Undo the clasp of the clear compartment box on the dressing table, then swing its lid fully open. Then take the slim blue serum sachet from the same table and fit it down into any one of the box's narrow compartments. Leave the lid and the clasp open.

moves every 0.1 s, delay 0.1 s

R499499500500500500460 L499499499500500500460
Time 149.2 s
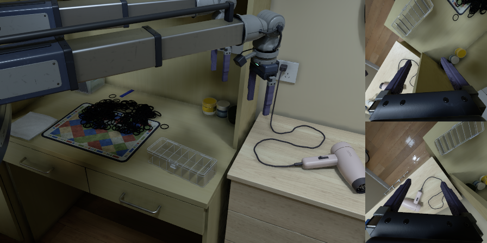C534 R556642473500600500467500595080e533579461 L532642525500600500467500595080e508579517

R494499500500499500460 L496499499500502498460
R485499501500496500460 L492498498500505496460
R473498502500493499500 L485498497499509493460
R464498504501491499460 L479497494499513490460
R459498504501490500466 L476496493498515489460
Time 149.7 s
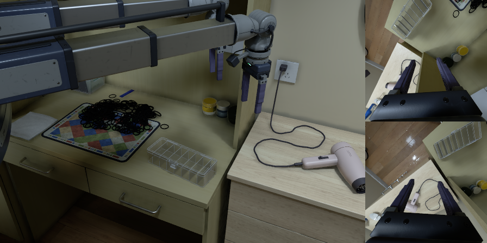C534 R547642474501600500460500591054e524579462 L527642524509600498479504598048e498579517

R458498504500490500500 L475495491498516488460
R458499505500489500500 L476494491498516488460
R459499505500489499500 L475493489499515488500
R458499504501489500500 L474492488499515489500
R458499504501490500500 L473491487499516489500
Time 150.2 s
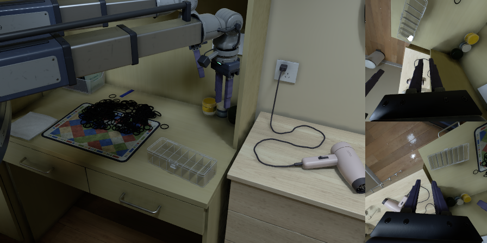C534 R526642477501600501443500582029e504579462 L515640520527596490507508599006e475579516

R459499505501490500500 L472491486498516489500
R459499505500490499500 L471490485498515489500
R459499505500489499500 L470489484498515488500
R459499504500489500500 L468488483498515488500
R459499504501490500500 L467488482498515489500
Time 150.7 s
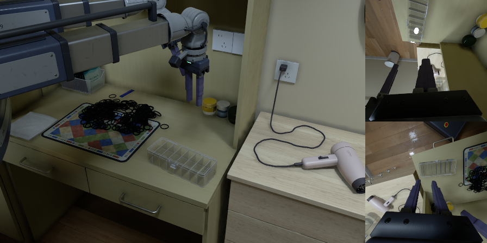C534 R507642479502600502430500572029e488579463 L502635513540589479533507594000e456579515

R459499504501490500500 L466487481499516489500
R462499505500490500500 L467488482499515489500
R467499504500491500500 L470488484499513491500
R476499503500494500500 L478491488499509493500
R485500501 L487494493499505496500
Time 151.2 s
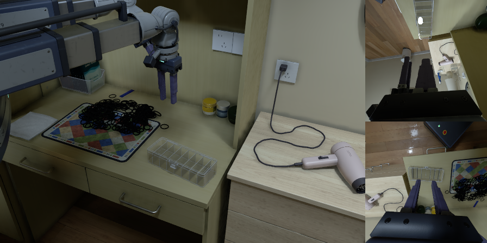C534 R488642482502600502419500559029e470579463 L485630505549580466556501583000e435579513

R494500500500499500500 L494497496499503498500
hold
R500499500
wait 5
R500499499
L500499499
hold
hold
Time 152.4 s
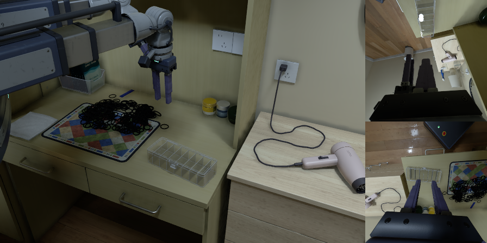C534 R486642482502600502418501558029e466579463 L483629504550579464559500581000e431579513

hold
R500500499 L500501499
R500504499e501505499 L500504499e500505500
R500509500e501510499 L500509500e500510500
R500515500e501515500 L500515500e500515500
R500519500e500520499 L500519500e500520500
R500524499e500522499 L500524499e501522499
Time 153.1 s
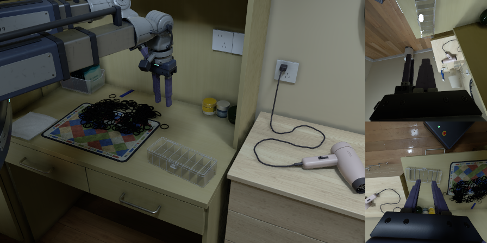C534 R486647482502600502418500558029e466585463 L483633504550579464559500581000e431585513

R500528499e501523500 L500528499e502523498
R500529499e501524500 L500529499e503524498
R500529500e501523500 L500528500e502523499
R500530500e501524500 L500528500e501524499
R500530500e500524500 L500527500e501524500
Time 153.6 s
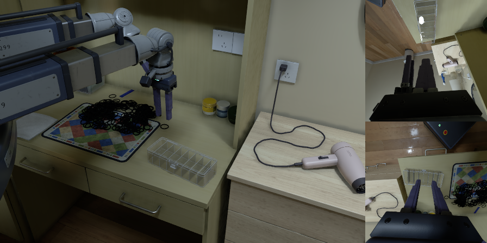C534 R486659482502600502418500558029e466598463 L483646504549580465559500581000e432598512

R500529500e500524499 L500526499e500524499
R500529500e500523499 L500526499e500523500
R499529499e500523499 L500526499e500523500
R499529499e500524499 L500526500e500524500
R500530499e501523499 L500528500e501523499
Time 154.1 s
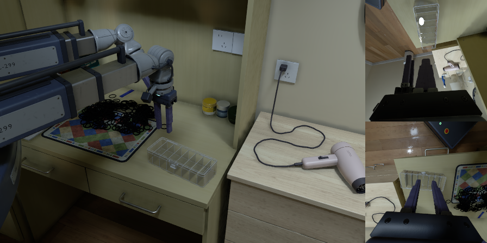C534 R486672482502600502418500558029e466610463 L483659503549580465559500581000e431610512

R500530500e501523500 L499527500e501523499
R500529500e501524500 L500526499e500524499
R500530500e501524500 L500527499e500524499
R500529500e501523499 L500526500e500523500
R500530499e501524499 L500527500e500524500
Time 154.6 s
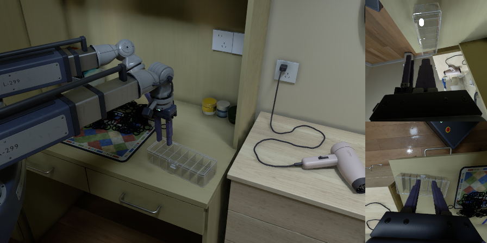C534 R486683482502600502418500558029e466620463 L483670503549580465559500581000e431620512

R500529499e500524499 L500526500e500524500
R500530500e501524499 L500527499e500524499
R500529500e501524500 L500526499e500524499
R500527500e500524499 L500525500e499524500
R500524499e500524499 L500522500e498524501
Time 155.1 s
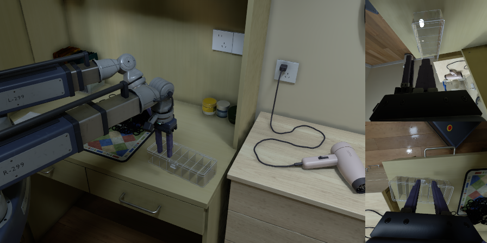C534 R486697482502600502418500558029e466635463 L483684503549580465559500581000e431635512

R500519500e500519499 L499516500e498519501
R500511500e500512499 L499510499e498512500
hold
hold
L500499500
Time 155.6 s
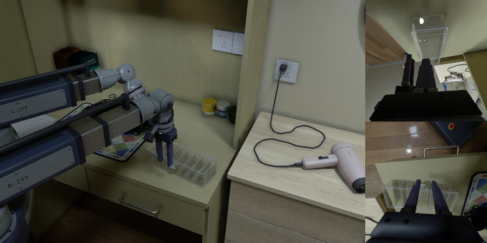C534 R486703482502600502418500558029e466641463 L483690503550579464559500581000e431641512

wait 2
R500501499 L500501500
R500508499e500509499 L500508500e500509500
R500516499e500517499 L500516499e500517500
R500522500e500522499 L500522499e501522499
R500523500e500524499 L500523499e500524500
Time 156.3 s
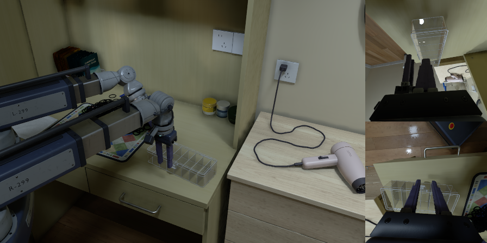C534 R486708482502600502418501558029e466646463 L483694503550579464559500581000e431646512

R500518500e500519499 L500519500e500519500
R499510500e500511499 L500510500e500511500
hold
hold
hold
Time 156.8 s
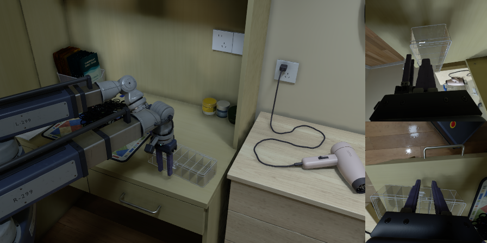C534 R486714482502600502418500558029e466652463 L483701503550579464559500581000e431652513

hold
R504499500
R507499500
R509499500501500501500
R509499501
R509499502
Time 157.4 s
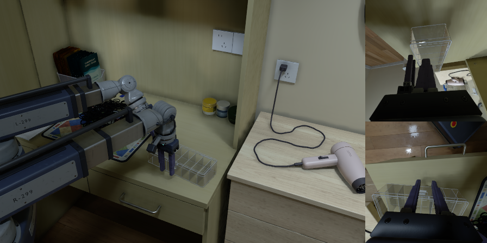C534 R488714482502600503418499558029e470651463 L483701503550579464559500581000e431651513

R508499504
R506499504
R503499503
R501499501
hold
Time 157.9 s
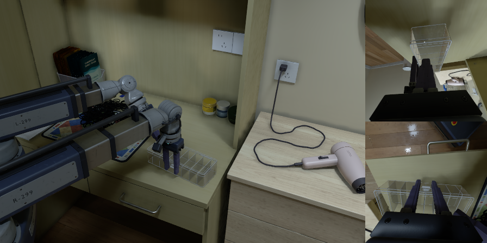C534 R491714484501600503418499558029e472651465 L483701504550579464559500581000e431651513

R500499500
hold
hold
R500499500500500500471
hold
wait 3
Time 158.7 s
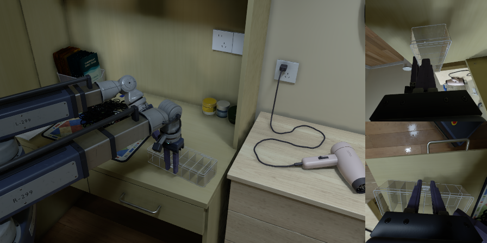C534 R491714484501600503418499558021e472651465 L483701503550579464559500581000e431651513

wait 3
R500499498496500502500
R499499497491500505500
R498498496487500508500
R498496496486500509500
R498493496485500510500
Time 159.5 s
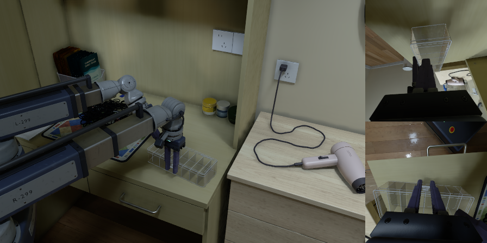C534 R491714483495600494418500558021e476651470 L483701503550579464559500581000e431651513

R498491496485500510500
R498489497487500509500
R499490498489500507500
R499493499493500504500
hold
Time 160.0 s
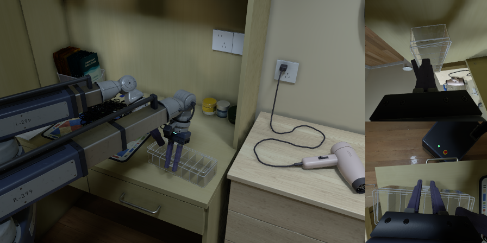C534 R490710482479594471418500558021e485651482 L483701503550579464559500581000e431651512

hold
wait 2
L500500499
R500501499 L500501499
R500503499 L500503500
R500504500 L500504500
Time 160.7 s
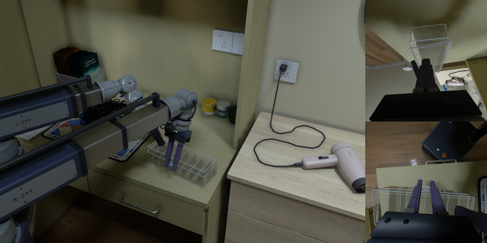C534 R490710482478592469418500558021e486652484 L483701503550579464559500581000e431652512

R501503500 L500503500
R500503500 L500503499
R500503499500500500500 L500503499
R500502499 L500502499
L500501500
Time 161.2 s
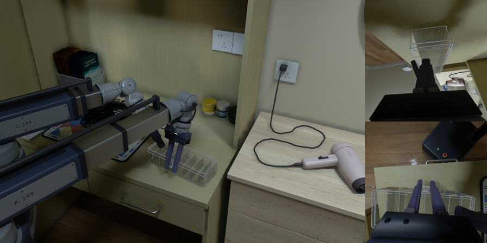C534 R490712482478592469418500558021e486654484 L483703503550579464559500581000e431654512

hold
hold
R500500500500500500510 L500503500501500502500
R500500500500500500508 L500505500502500503500
L500504500502500503500
hold
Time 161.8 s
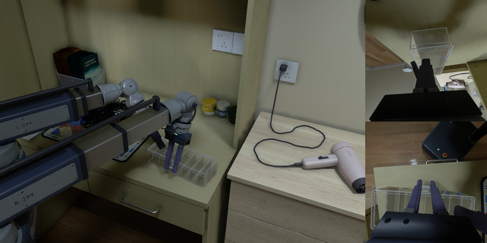C534 R490712482478592469418500558023e486654484 L483704504549580465559500581000e432654512

R499500498
R499500497
R498500495
R498501495501500499500
R496503495503500497500
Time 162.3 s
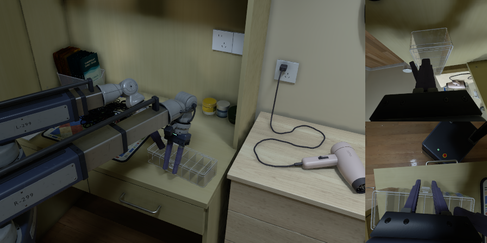C534 R489712480478592469418500558029e485654482 L483705503548580465559500581000e432654512

R495506494507500495500
R496509495511500493500 L500501500501500501500
R498509496515500491500 L500500500500500500500
R499508498517501492500 L500497500499500499500
R499504499518501494500 L500494500498500497500
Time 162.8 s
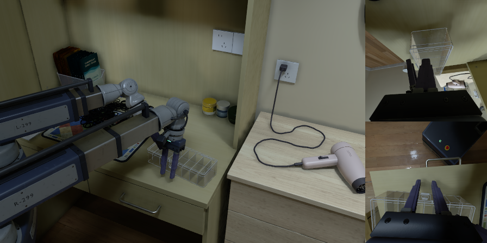C534 R487716478489598485418499558029e475654468 L483704503549580464559500581000e431654512

R500501500518501495500 L501491499497500495500
R500498500518500495500 L502488498496500494500
R500496499518500495500 L502487498495500493500
R500493499518499495500 L502486498495500493500
R500491500518499496500 L503486497495500493500
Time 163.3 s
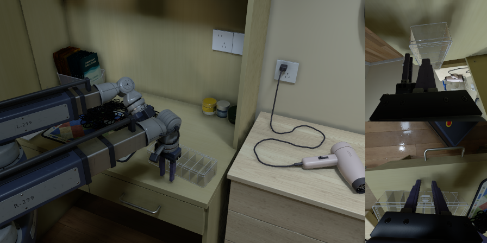C534 R487716478498599516418489557029e468654450 L484700503556572459559500581000e428654514

R500488500519498496500 L503486498495500493500
R500486500519498495500 L502486498495500493500
R500483500518498495500 L501485498495500493500
R500481500518497495500 L501485498495500493500
R500479500518497495500 L501485499496500493500
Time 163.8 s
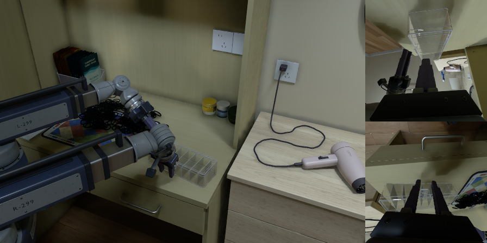C534 R487711478504590544416479549029e464654437 L485694502563562454559500581000e425654516

R500477500518497495500 L501485499495500493500
R500475500518496495500 L501484499495500493500
R501476500516496495500 L500484500495500493500
R501477500514497495500 L500484500495500493500
R500483500510498496500 L500486500496500494500
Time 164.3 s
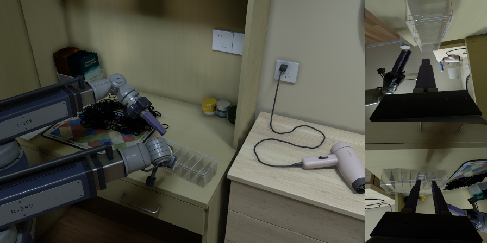C534 R487698478508570571410474536029e460654422 L485685502570550449559500581000e422654518

R500489500506498498500 L500489500497500496500
hold
R500498500501500500500 L500497500499500499500
hold
hold
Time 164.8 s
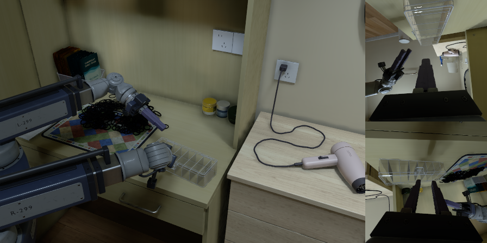C534 R487695478508565576409474532029e460654420 L485682502573544447559500581000e421654519

hold
R500502500 L500502500
R500507500e500508500 L500508500e499508499
R500516500e500516500 L500516500e499516499
R500523500e500522501 L500523500e500522499
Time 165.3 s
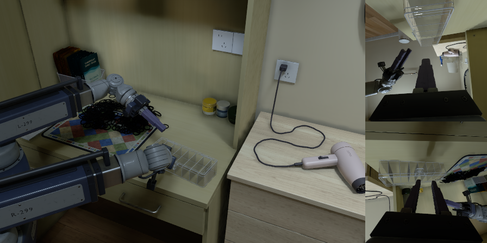C534 R487698478508564576409474532029e460657420 L485685502573544447559500581000e421657519

R500529500e501524502 L500529499e501524498
R500530500e501524503 L500530499e501524498
R500528499e501524502 L500528500e500524499
R500527499e500524501 L500526500e500524499
R500523500e500524499 L500523500e499524500
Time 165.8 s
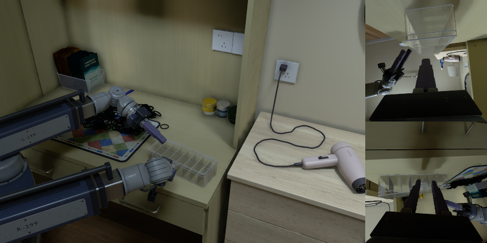C534 R487710478508566575409474533029e460668421 L485697502572545448559500581000e421668519

R500516500e500520498 L500516500e498520500
hold
hold
hold
hold
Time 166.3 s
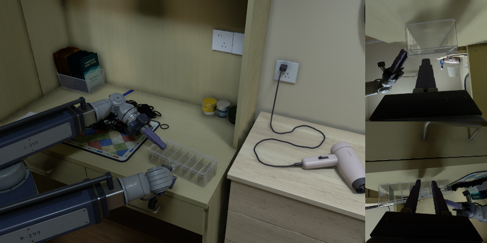C534 R487716478508564576409474532029e459675420 L485703502573544447559500581000e421675519

hold
R504500504500500500471 L500502499501500501500
R508500508 L500503499
R509500511 L500503500501499501500
R508499510 L500503500501499501500
R506499508
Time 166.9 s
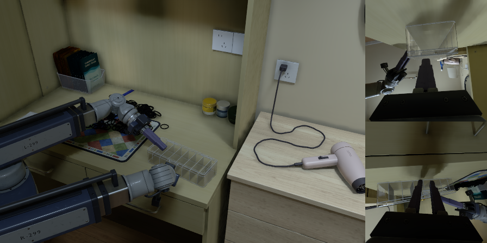C534 R491716482508565576409474532010e463675423 L485704502572546448558500581000e421675518

R505499506
R503498503501500499500
R501496501502500499500
R500495499503500498500
R499494499503500498500
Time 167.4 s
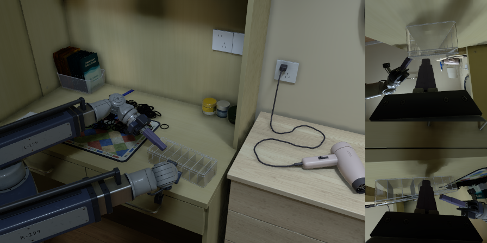C534 R492715484509563577409474532000e464675424 L485704502573546448558500581000e421675518

R499493498503500498500
R498493498504500498500
R498493498503500498500
R499494498503500498500
R499494498503500498500
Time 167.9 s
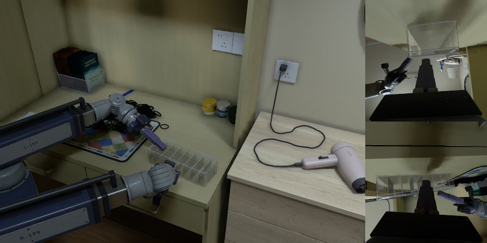C534 R491712482511558580408476530000e461675422 L485704502573546448558500581000e421675518

R500495499503500498500
hold
hold
R500499500
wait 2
L499498501499501499500
L496494503498501498500
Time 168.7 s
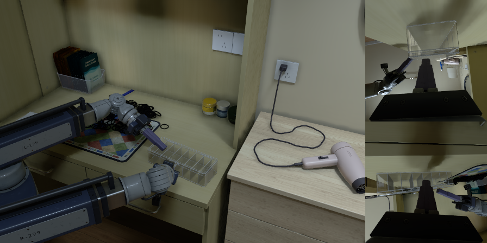C534 R491710482512556582407477530000e460675420 L485704502573546448558500581000e421675518

L486492510498501497500
L476491517498501497500
L470492522498500497500
R500499500 L469493523498500497500
R500496502502499499500 L473495519
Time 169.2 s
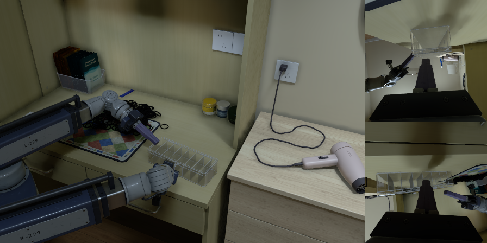C534 R491710482512556582407477530000e460675420 L477701508574540446559500581000e413675524

R499491504504499497500 L480496515499500499500
R501482505509499494500 L489497508499500499500
R503474506512500492500
R506470507514500491500
R507470509513500491500 L500500500
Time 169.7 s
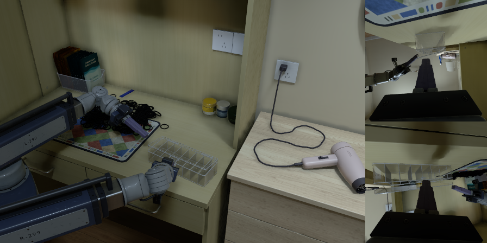C534 R491704484515546587405481526000e459675419 L468699515575538445559500581000e406675529

R510473511512500492500
R513475512511500493500
R514477514510500493500
R513479517509500494500
R513481519508500495500
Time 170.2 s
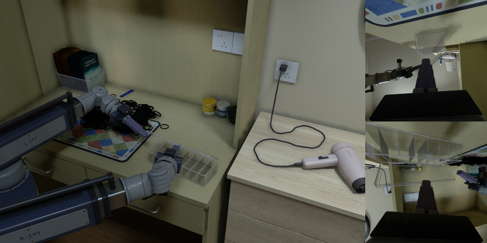C534 R497691491520524595403491523000e462675421 L468699515575538445559500581000e406675529

R514484520507500496500
R514487520505500497500
R514490521504500497500
R515492521503500498500
R515495522
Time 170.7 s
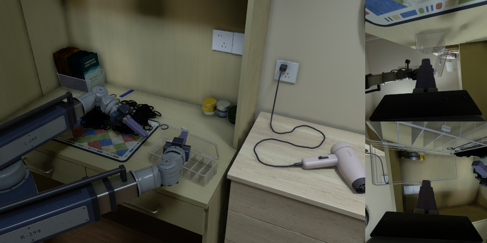C534 R503685500521515597403494522000e468675428 L468699515575538445559500581000e406675529

R515498522
R515500521
R513502518499501501500
R510503514
R505502507499500501500
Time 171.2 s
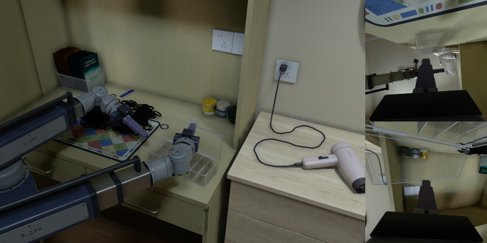C534 R511684512522514597403494523000e477675439 L468699515575538445559500581000e406675529

hold
hold
hold
R500497500 L500497500
R501492500e500493500 L500492500e500493500
R500484500e500485500 L500485499e500485500
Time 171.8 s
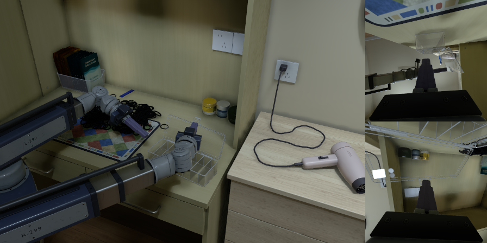C534 R512685513522515597403494523000e477675440 L468699515575538445559500581000e406675529

R500477499e500480500 L500477499e500480500
R500471499e499477499 L500471499e499477501
R500469499e500476499 L500469500e499476501
R500471500e500476500 L500471500e499476501
R500472500e500477500 L500473500e500477501
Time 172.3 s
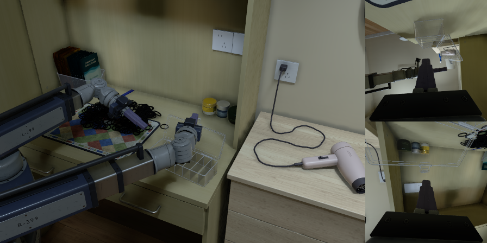C534 R512672513522513597403494523000e477662440 L468687515575536445559500581000e406662529

R500472500e500477500 L500472499e500477500
R500472499e500477500 L500472499e500477500
R500473499e500476500 L500473499e500476500
R500476499e500476500 L500476500e501476500
R500481500e500478501 L500481500e501478500
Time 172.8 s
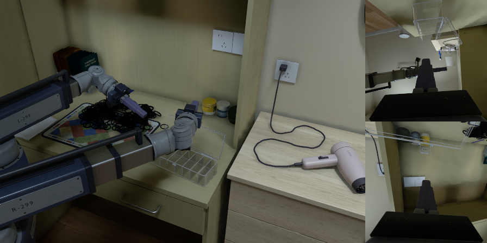C534 R512661513522513597403494523000e477653440 L468675515575536445559500581000e406653529

R500489500e500486501 L500489500e501486500
hold
hold
hold
L500499499
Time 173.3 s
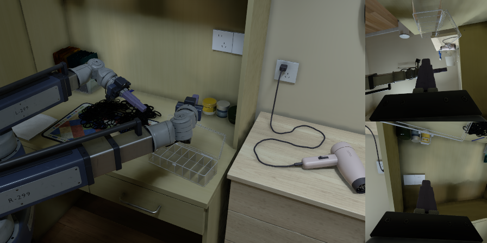C534 R512656513522515597403494523000e477647440 L468671515575538445559500581000e406647529

hold
R500499499500500500536 L501500503500499501536
R501499497 L503503514500496503500
R503499494 L505506527499492505500
R504499491 L507510542499487507500
R504499490 L507513551499485509500
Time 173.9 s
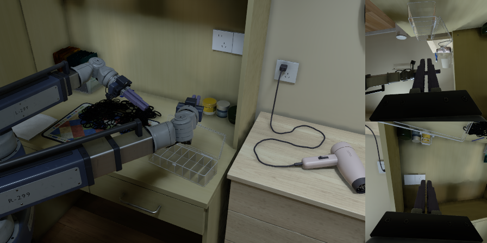C534 R513656511522515596403494523013e478647438 L470673525578542453550504586015e407647534

R504499490 L506515555499484510500
R505499489 L504516556499483510500
R506499489 L502516556499483510500
R505499489 L499516555499483510500
R505499489 L497516556498483511500
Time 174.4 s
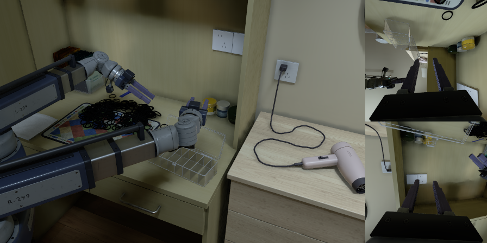C534 R516656506522515597403494523036e480647435 L472680550580553472526512596036e408647545

R505499489 L495516555498483510500
R505499489 L493516555499483510500
R504499490 L491516553500483510500
R505499489 L489515553499483510500
R505499489 L487515552499483510500
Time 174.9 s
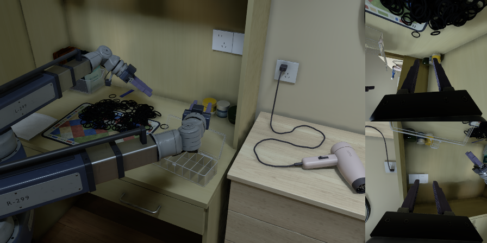C534 R518656500522515597403494523036e482647430 L468689581573568495491517598036e410647562

R505499489 L485515551499483511500
R505499489 L483514550499483511500
R505499489 L481513549499483510500
R505499489 L480512547499483510500
R505499489 L478512546499483510500
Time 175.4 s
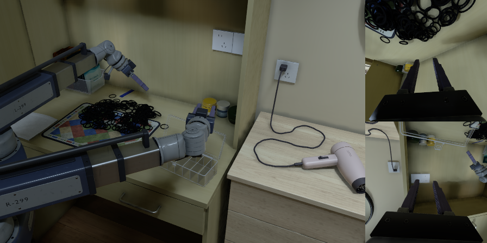C534 R521656495522515596403494523036e484647425 L460697607559580513460515590036e412647576

R505499489 L477512545499483510500
R505499489 L475511544499483510500
R505499489 L474510541499483510500
R505499489 L473508540499483510500
R504499489 L473507537499484510500
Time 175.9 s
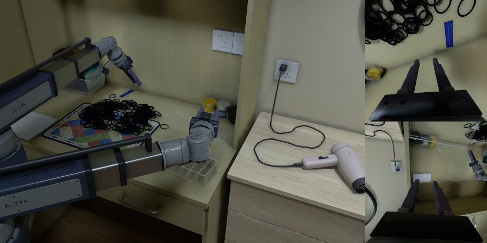C534 R523656490521515597403494523036e486647421 L447703629538589526433507574036e413647590

R504499490 L476506532499486509500
R503499492 L480504524499489508500
R502499495 L487502515499493505500
R501499497 L493500507500496503500
L497499502500498501500
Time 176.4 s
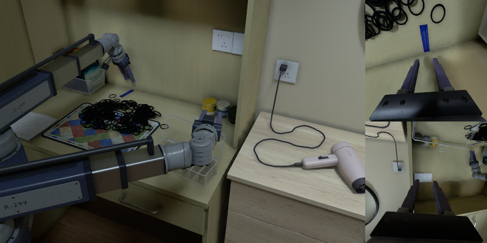C534 R524656487521515597403494523036e487647418 L439705640523593529421500562036e414647599

hold
hold
hold
R500502499 L501501499
R500509499e500510500 L501509499e501510500
R500518499e500518500 L500518500e501518500
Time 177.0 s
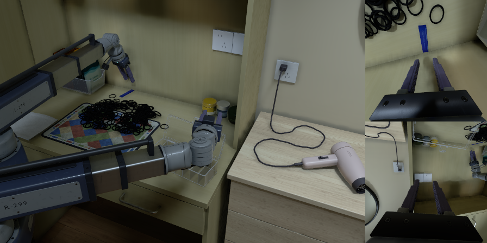C534 R524658487522515597403494523036e487648418 L439706640523593529421500561036e414648599

R500525500e500523500 L500524500e501523501
R500525500e500524501 L500525499e501524501
R500522499e500523500 L500522499e500523499
R500514499e500516500 L500514499e499516499
hold
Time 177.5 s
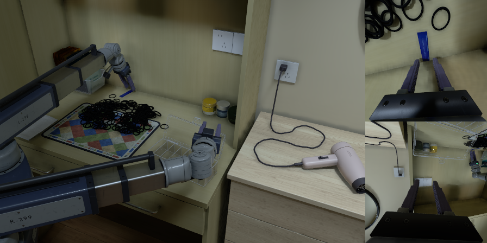C534 R524668487522515596403494523036e487658418 L439717640523593529421500561036e415658599

hold
hold
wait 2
R500500499 L500500500
R500501499
R500502499 L500501499
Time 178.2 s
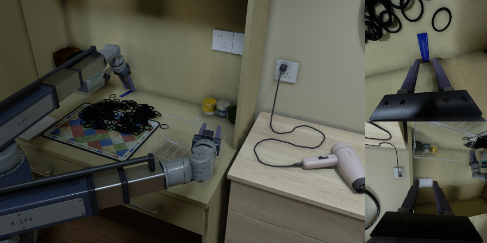C534 R524669487522515597403494523036e487660418 L439718640523593529421500561036e414660599

R500502499 L500502499
R500503499 L500503499
hold
R500501499 L500500499
hold
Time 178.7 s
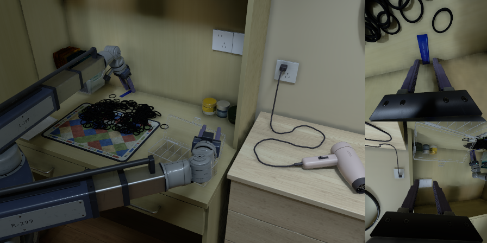C534 R524671487522515596403494523036e487661418 L439719640523593529421500561036e414661599

hold
R500499500 L500499500500500500471
hold
hold
hold
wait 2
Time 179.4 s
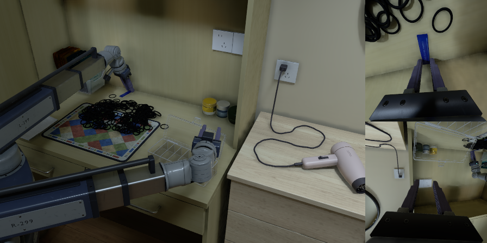C534 R524671487522515596403494523036e487661418 L439719640523593529421500561011e414661599

hold
hold
hold
L500499499
hold
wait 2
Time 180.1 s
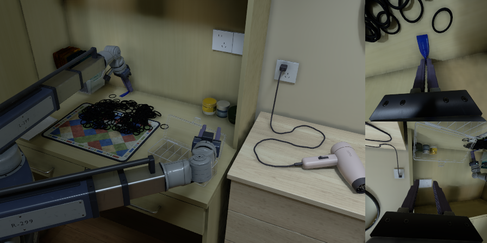C534 R524671487522515596403494523036e487661418 L439720640523593529421500561004e414661599

hold
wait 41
R500499499
R500495499e500496500 L500495499e500496499
R500487499e500489500 L500487499e500489499
R500478499e500481500 L500478499e499481499
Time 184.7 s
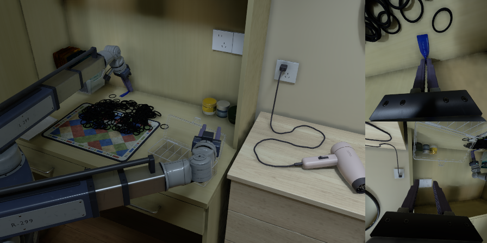C534 R524670487522515597403494523036e487661418 L439719640523593529421500561004e414661599

R500471499e500476500 L500471500e498476498
R500468499e500476499 L500467500e497476496
R500471499e500476500 L500469500e498476497
R500472499e500476500 L500470499e499476498
R500474499e500477500 L500472499e500477500
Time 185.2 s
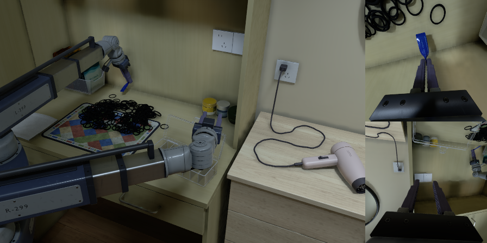C534 R524656487522513597403494523036e487647418 L439705640524592530421500561004e414647598

R500478499e500476500 L500476499e502476502
R500486499e500484501 L500484500e502484502
L500493500
hold
hold
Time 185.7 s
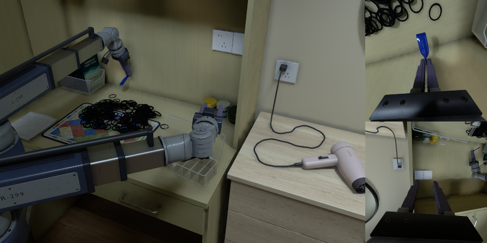C534 R524650487522515597403494523036e487640418 L439699640523593529421500561004e414640599

hold
L500498497
L503497488501500499500
L507496476503500499500
R500499499 L512495461504500498500
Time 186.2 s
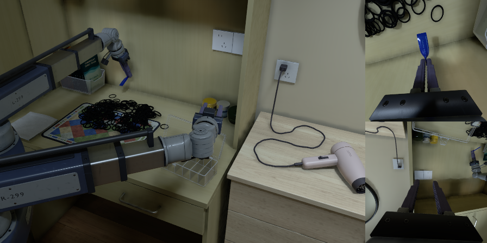C534 R524650487522515597403494523036e487640418 L440699638524592530421500561004e414640597

L515494451504500498500
L516494447505500497500
L516493447505500497500
L517493447505500497500
L518493448504500497500
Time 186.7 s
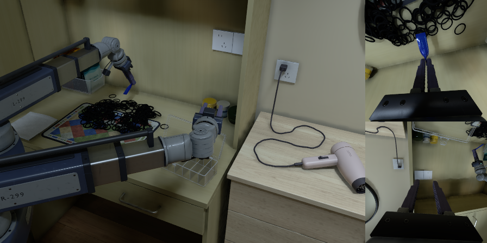C534 R524650487522515597403494523036e487640418 L447696613528588538421499561004e417640571

L519493447504500497500
L519493448505500497500
L519492448505501497500
L519492448505501497500
L520492449505500497500
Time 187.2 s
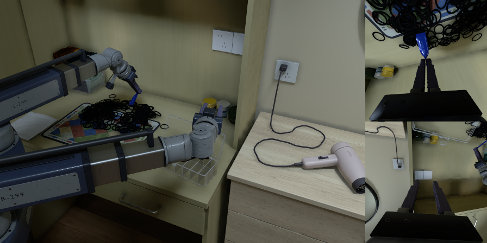C534 R524650487522515597403494523036e487640418 L457692584532583546421497561004e420640537

L522492449505500496500
L523491449505500496500
L523491450505500497500
L524491451505500497500
L525491451505501497500
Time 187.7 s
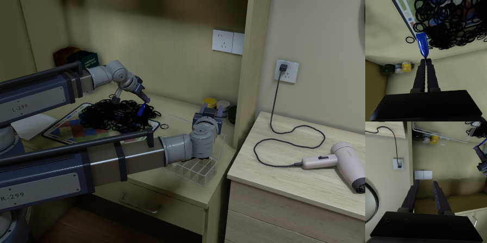C534 R525650486522515597403494523036e487640418 L467689561536577552420496560004e424640516

L526490451505501496500
L527490451505500496500
L528490452505500496500
L528490454505501497500
L529489454505501497500
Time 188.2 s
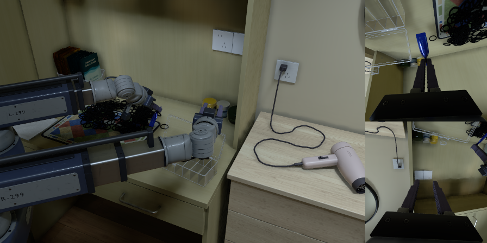C534 R525650486522515597403494523036e487640418 L480684536541570559420496560004e430640493

L530489454505500496500
L531489454505500496500
L530489456505500497500
L527490460505501497500
L522491467504501497500
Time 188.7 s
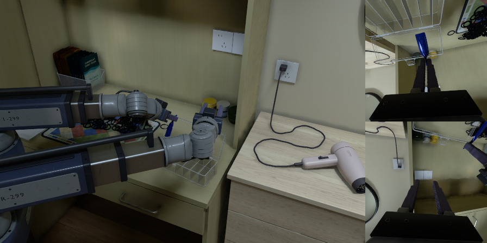C534 R525650486522515597403494523036e487640418 L497679511545561566420494560004e444640469

L514494478
L508496488501500499500
L503498495
hold
L500499500
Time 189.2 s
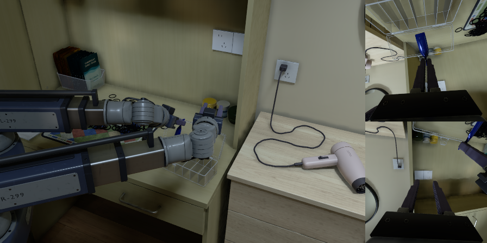C534 R525650486522515597403494523036e487640418 L501677504546558567420494560004e447640463

hold
hold
hold
hold
hold
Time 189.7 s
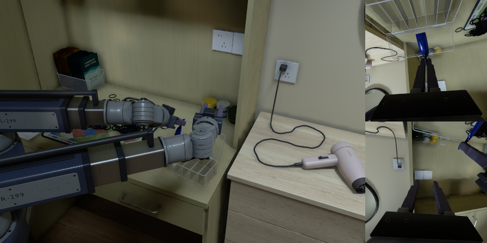C534 R525650486522515597403494523036e487640418 L501677504546558567420495560004e447640463

L499499501
hold
hold
hold
hold
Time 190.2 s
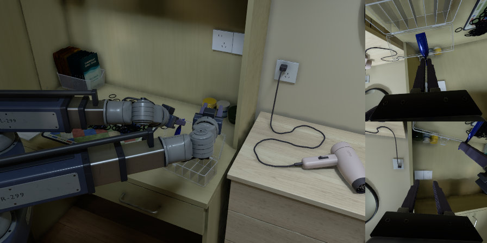C534 R525650486522515597403494523036e487640418 L501677504546558567420495560004e447640463

hold
R500501500 L500501500
R500506500e500507500 L500506500e500507500
R500514500e500515500 L500514500e500515500
R499522500e499521500 L500521500e501521500
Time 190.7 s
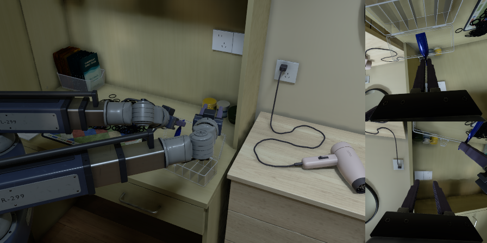C534 R525652486522515597403494523036e487641418 L501679504546558567420495560004e447641463

R499528500e499524501 L500527500e501524501
R500529500e500524501 L499529500e501524502
R500527500e500524501 L499527501e501524501
R500526500e500524500 L500527500e501524501
R499525500e500523500 L500525500e501523500
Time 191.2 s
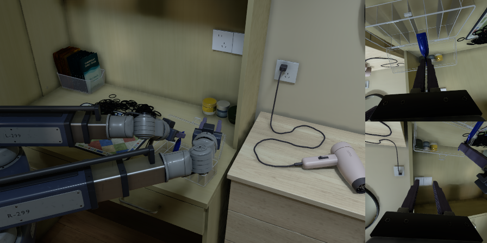C534 R525666486521516596403494523036e487656418 L501693505546560566420495560004e447656464

R500525500e500524500 L500526500502500499500e501524500
R500524500e500524500 L500525500e500524500
R500521500e500523500 L500521500e499523499
R499514500e499519500 L499515500e498519498
hold
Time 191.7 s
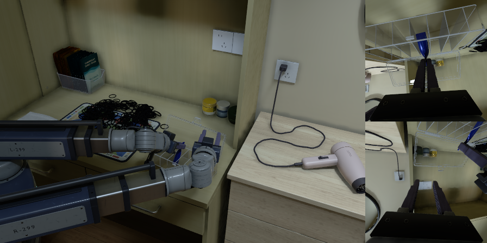C534 R525677486522515597403494523036e487668418 L501704505546558567420494560004e447668463

R500500500 L500500500
L500498500
hold
hold
hold
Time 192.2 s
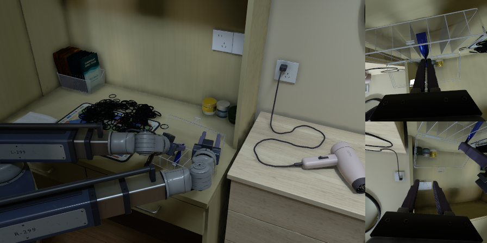C534 R525677486522515597403494523036e487668418 L501704505546558567420494560004e447668463

hold
hold
hold
hold
hold
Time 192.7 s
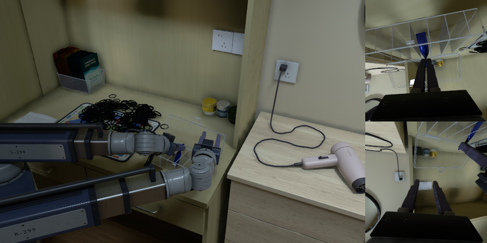C534 R525677486522515597403494523036e487668418 L501704505546558567420494560004e447668463

hold
hold
hold
hold
hold
hold
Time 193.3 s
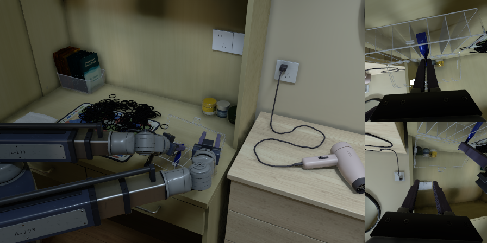C534 R525677486522515597403494523036e487668418 L501704505546558567420494560004e447668463

hold
hold
hold
hold
hold
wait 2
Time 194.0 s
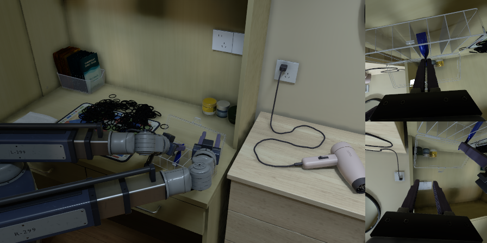C534 R525677486522515597403494523036e487668418 L501704505546558567420494560004e447668463

hold
hold
hold
hold
L498501497499500500500
L495502493499500501500
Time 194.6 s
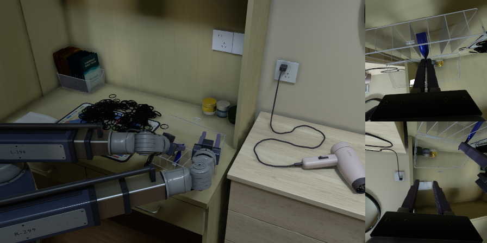C534 R525677486522515597403494523036e487668418 L501704504546558567420494560004e447668463

L494503491498500501500
L494503492498500501500
L496502495
hold
hold
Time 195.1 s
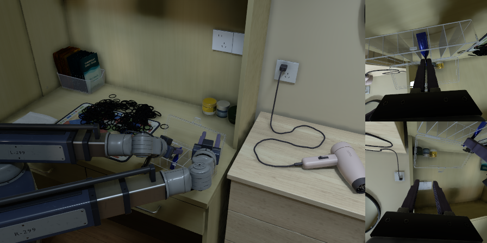C534 R525677486522515597403494523036e487668418 L498706501545561565420495560004e445668461

hold
hold
hold
L500499500500500500524
hold
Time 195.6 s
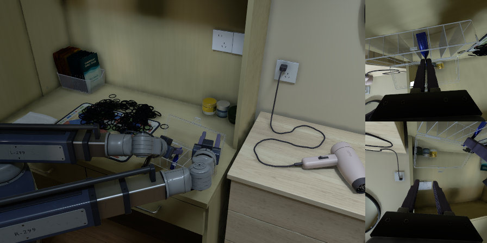C534 R525677486522515597403494523036e487668418 L498706501545561565420495560004e445668461

hold
hold
hold
hold
hold
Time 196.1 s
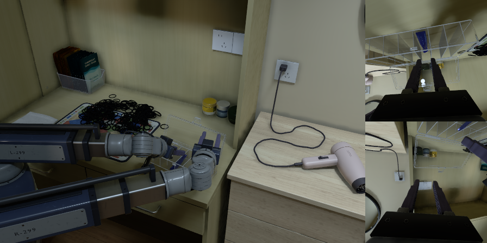C534 R525677486522515597403494523036e487668418 L498706501545561565420495560028e445668461

hold
L499494499502500498500
L498487497505499495500
L496480494508499493500
L495475493510499491500
L494472492510499490500
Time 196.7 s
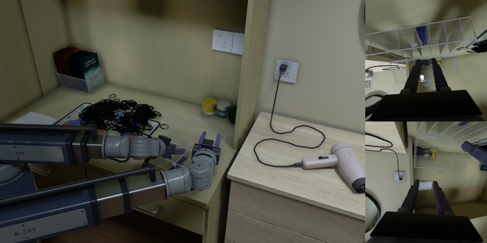C534 R525677486522515597403494523036e487668418 L498702500548554569420496559028e443668458

L494471492510499490500
L494473492509499491500
L494476492508499492500
L495483494506499495500
L497490497503499497500
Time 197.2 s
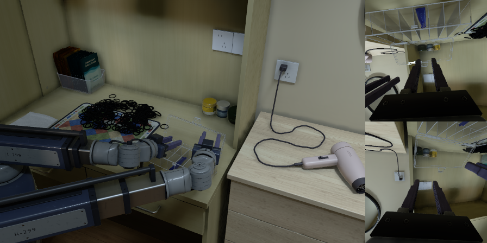C534 R525677486522515597403494523036e487668418 L494688495554532578418500557028e436668451

hold
hold
hold
hold
hold
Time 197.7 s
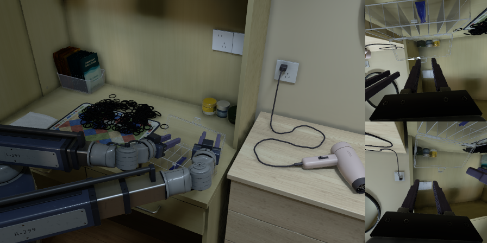C534 R525677486522515597403494523036e487668418 L494687495554530579418500557028e435668450

hold
hold
hold
hold
hold
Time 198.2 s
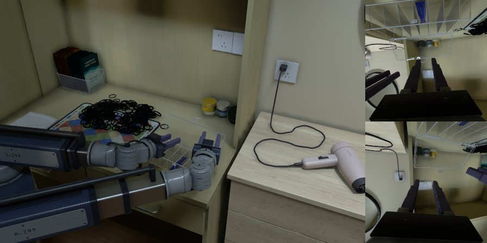C534 R525677486522515597403494523036e487668418 L494687495554530579418500557028e436668450

done
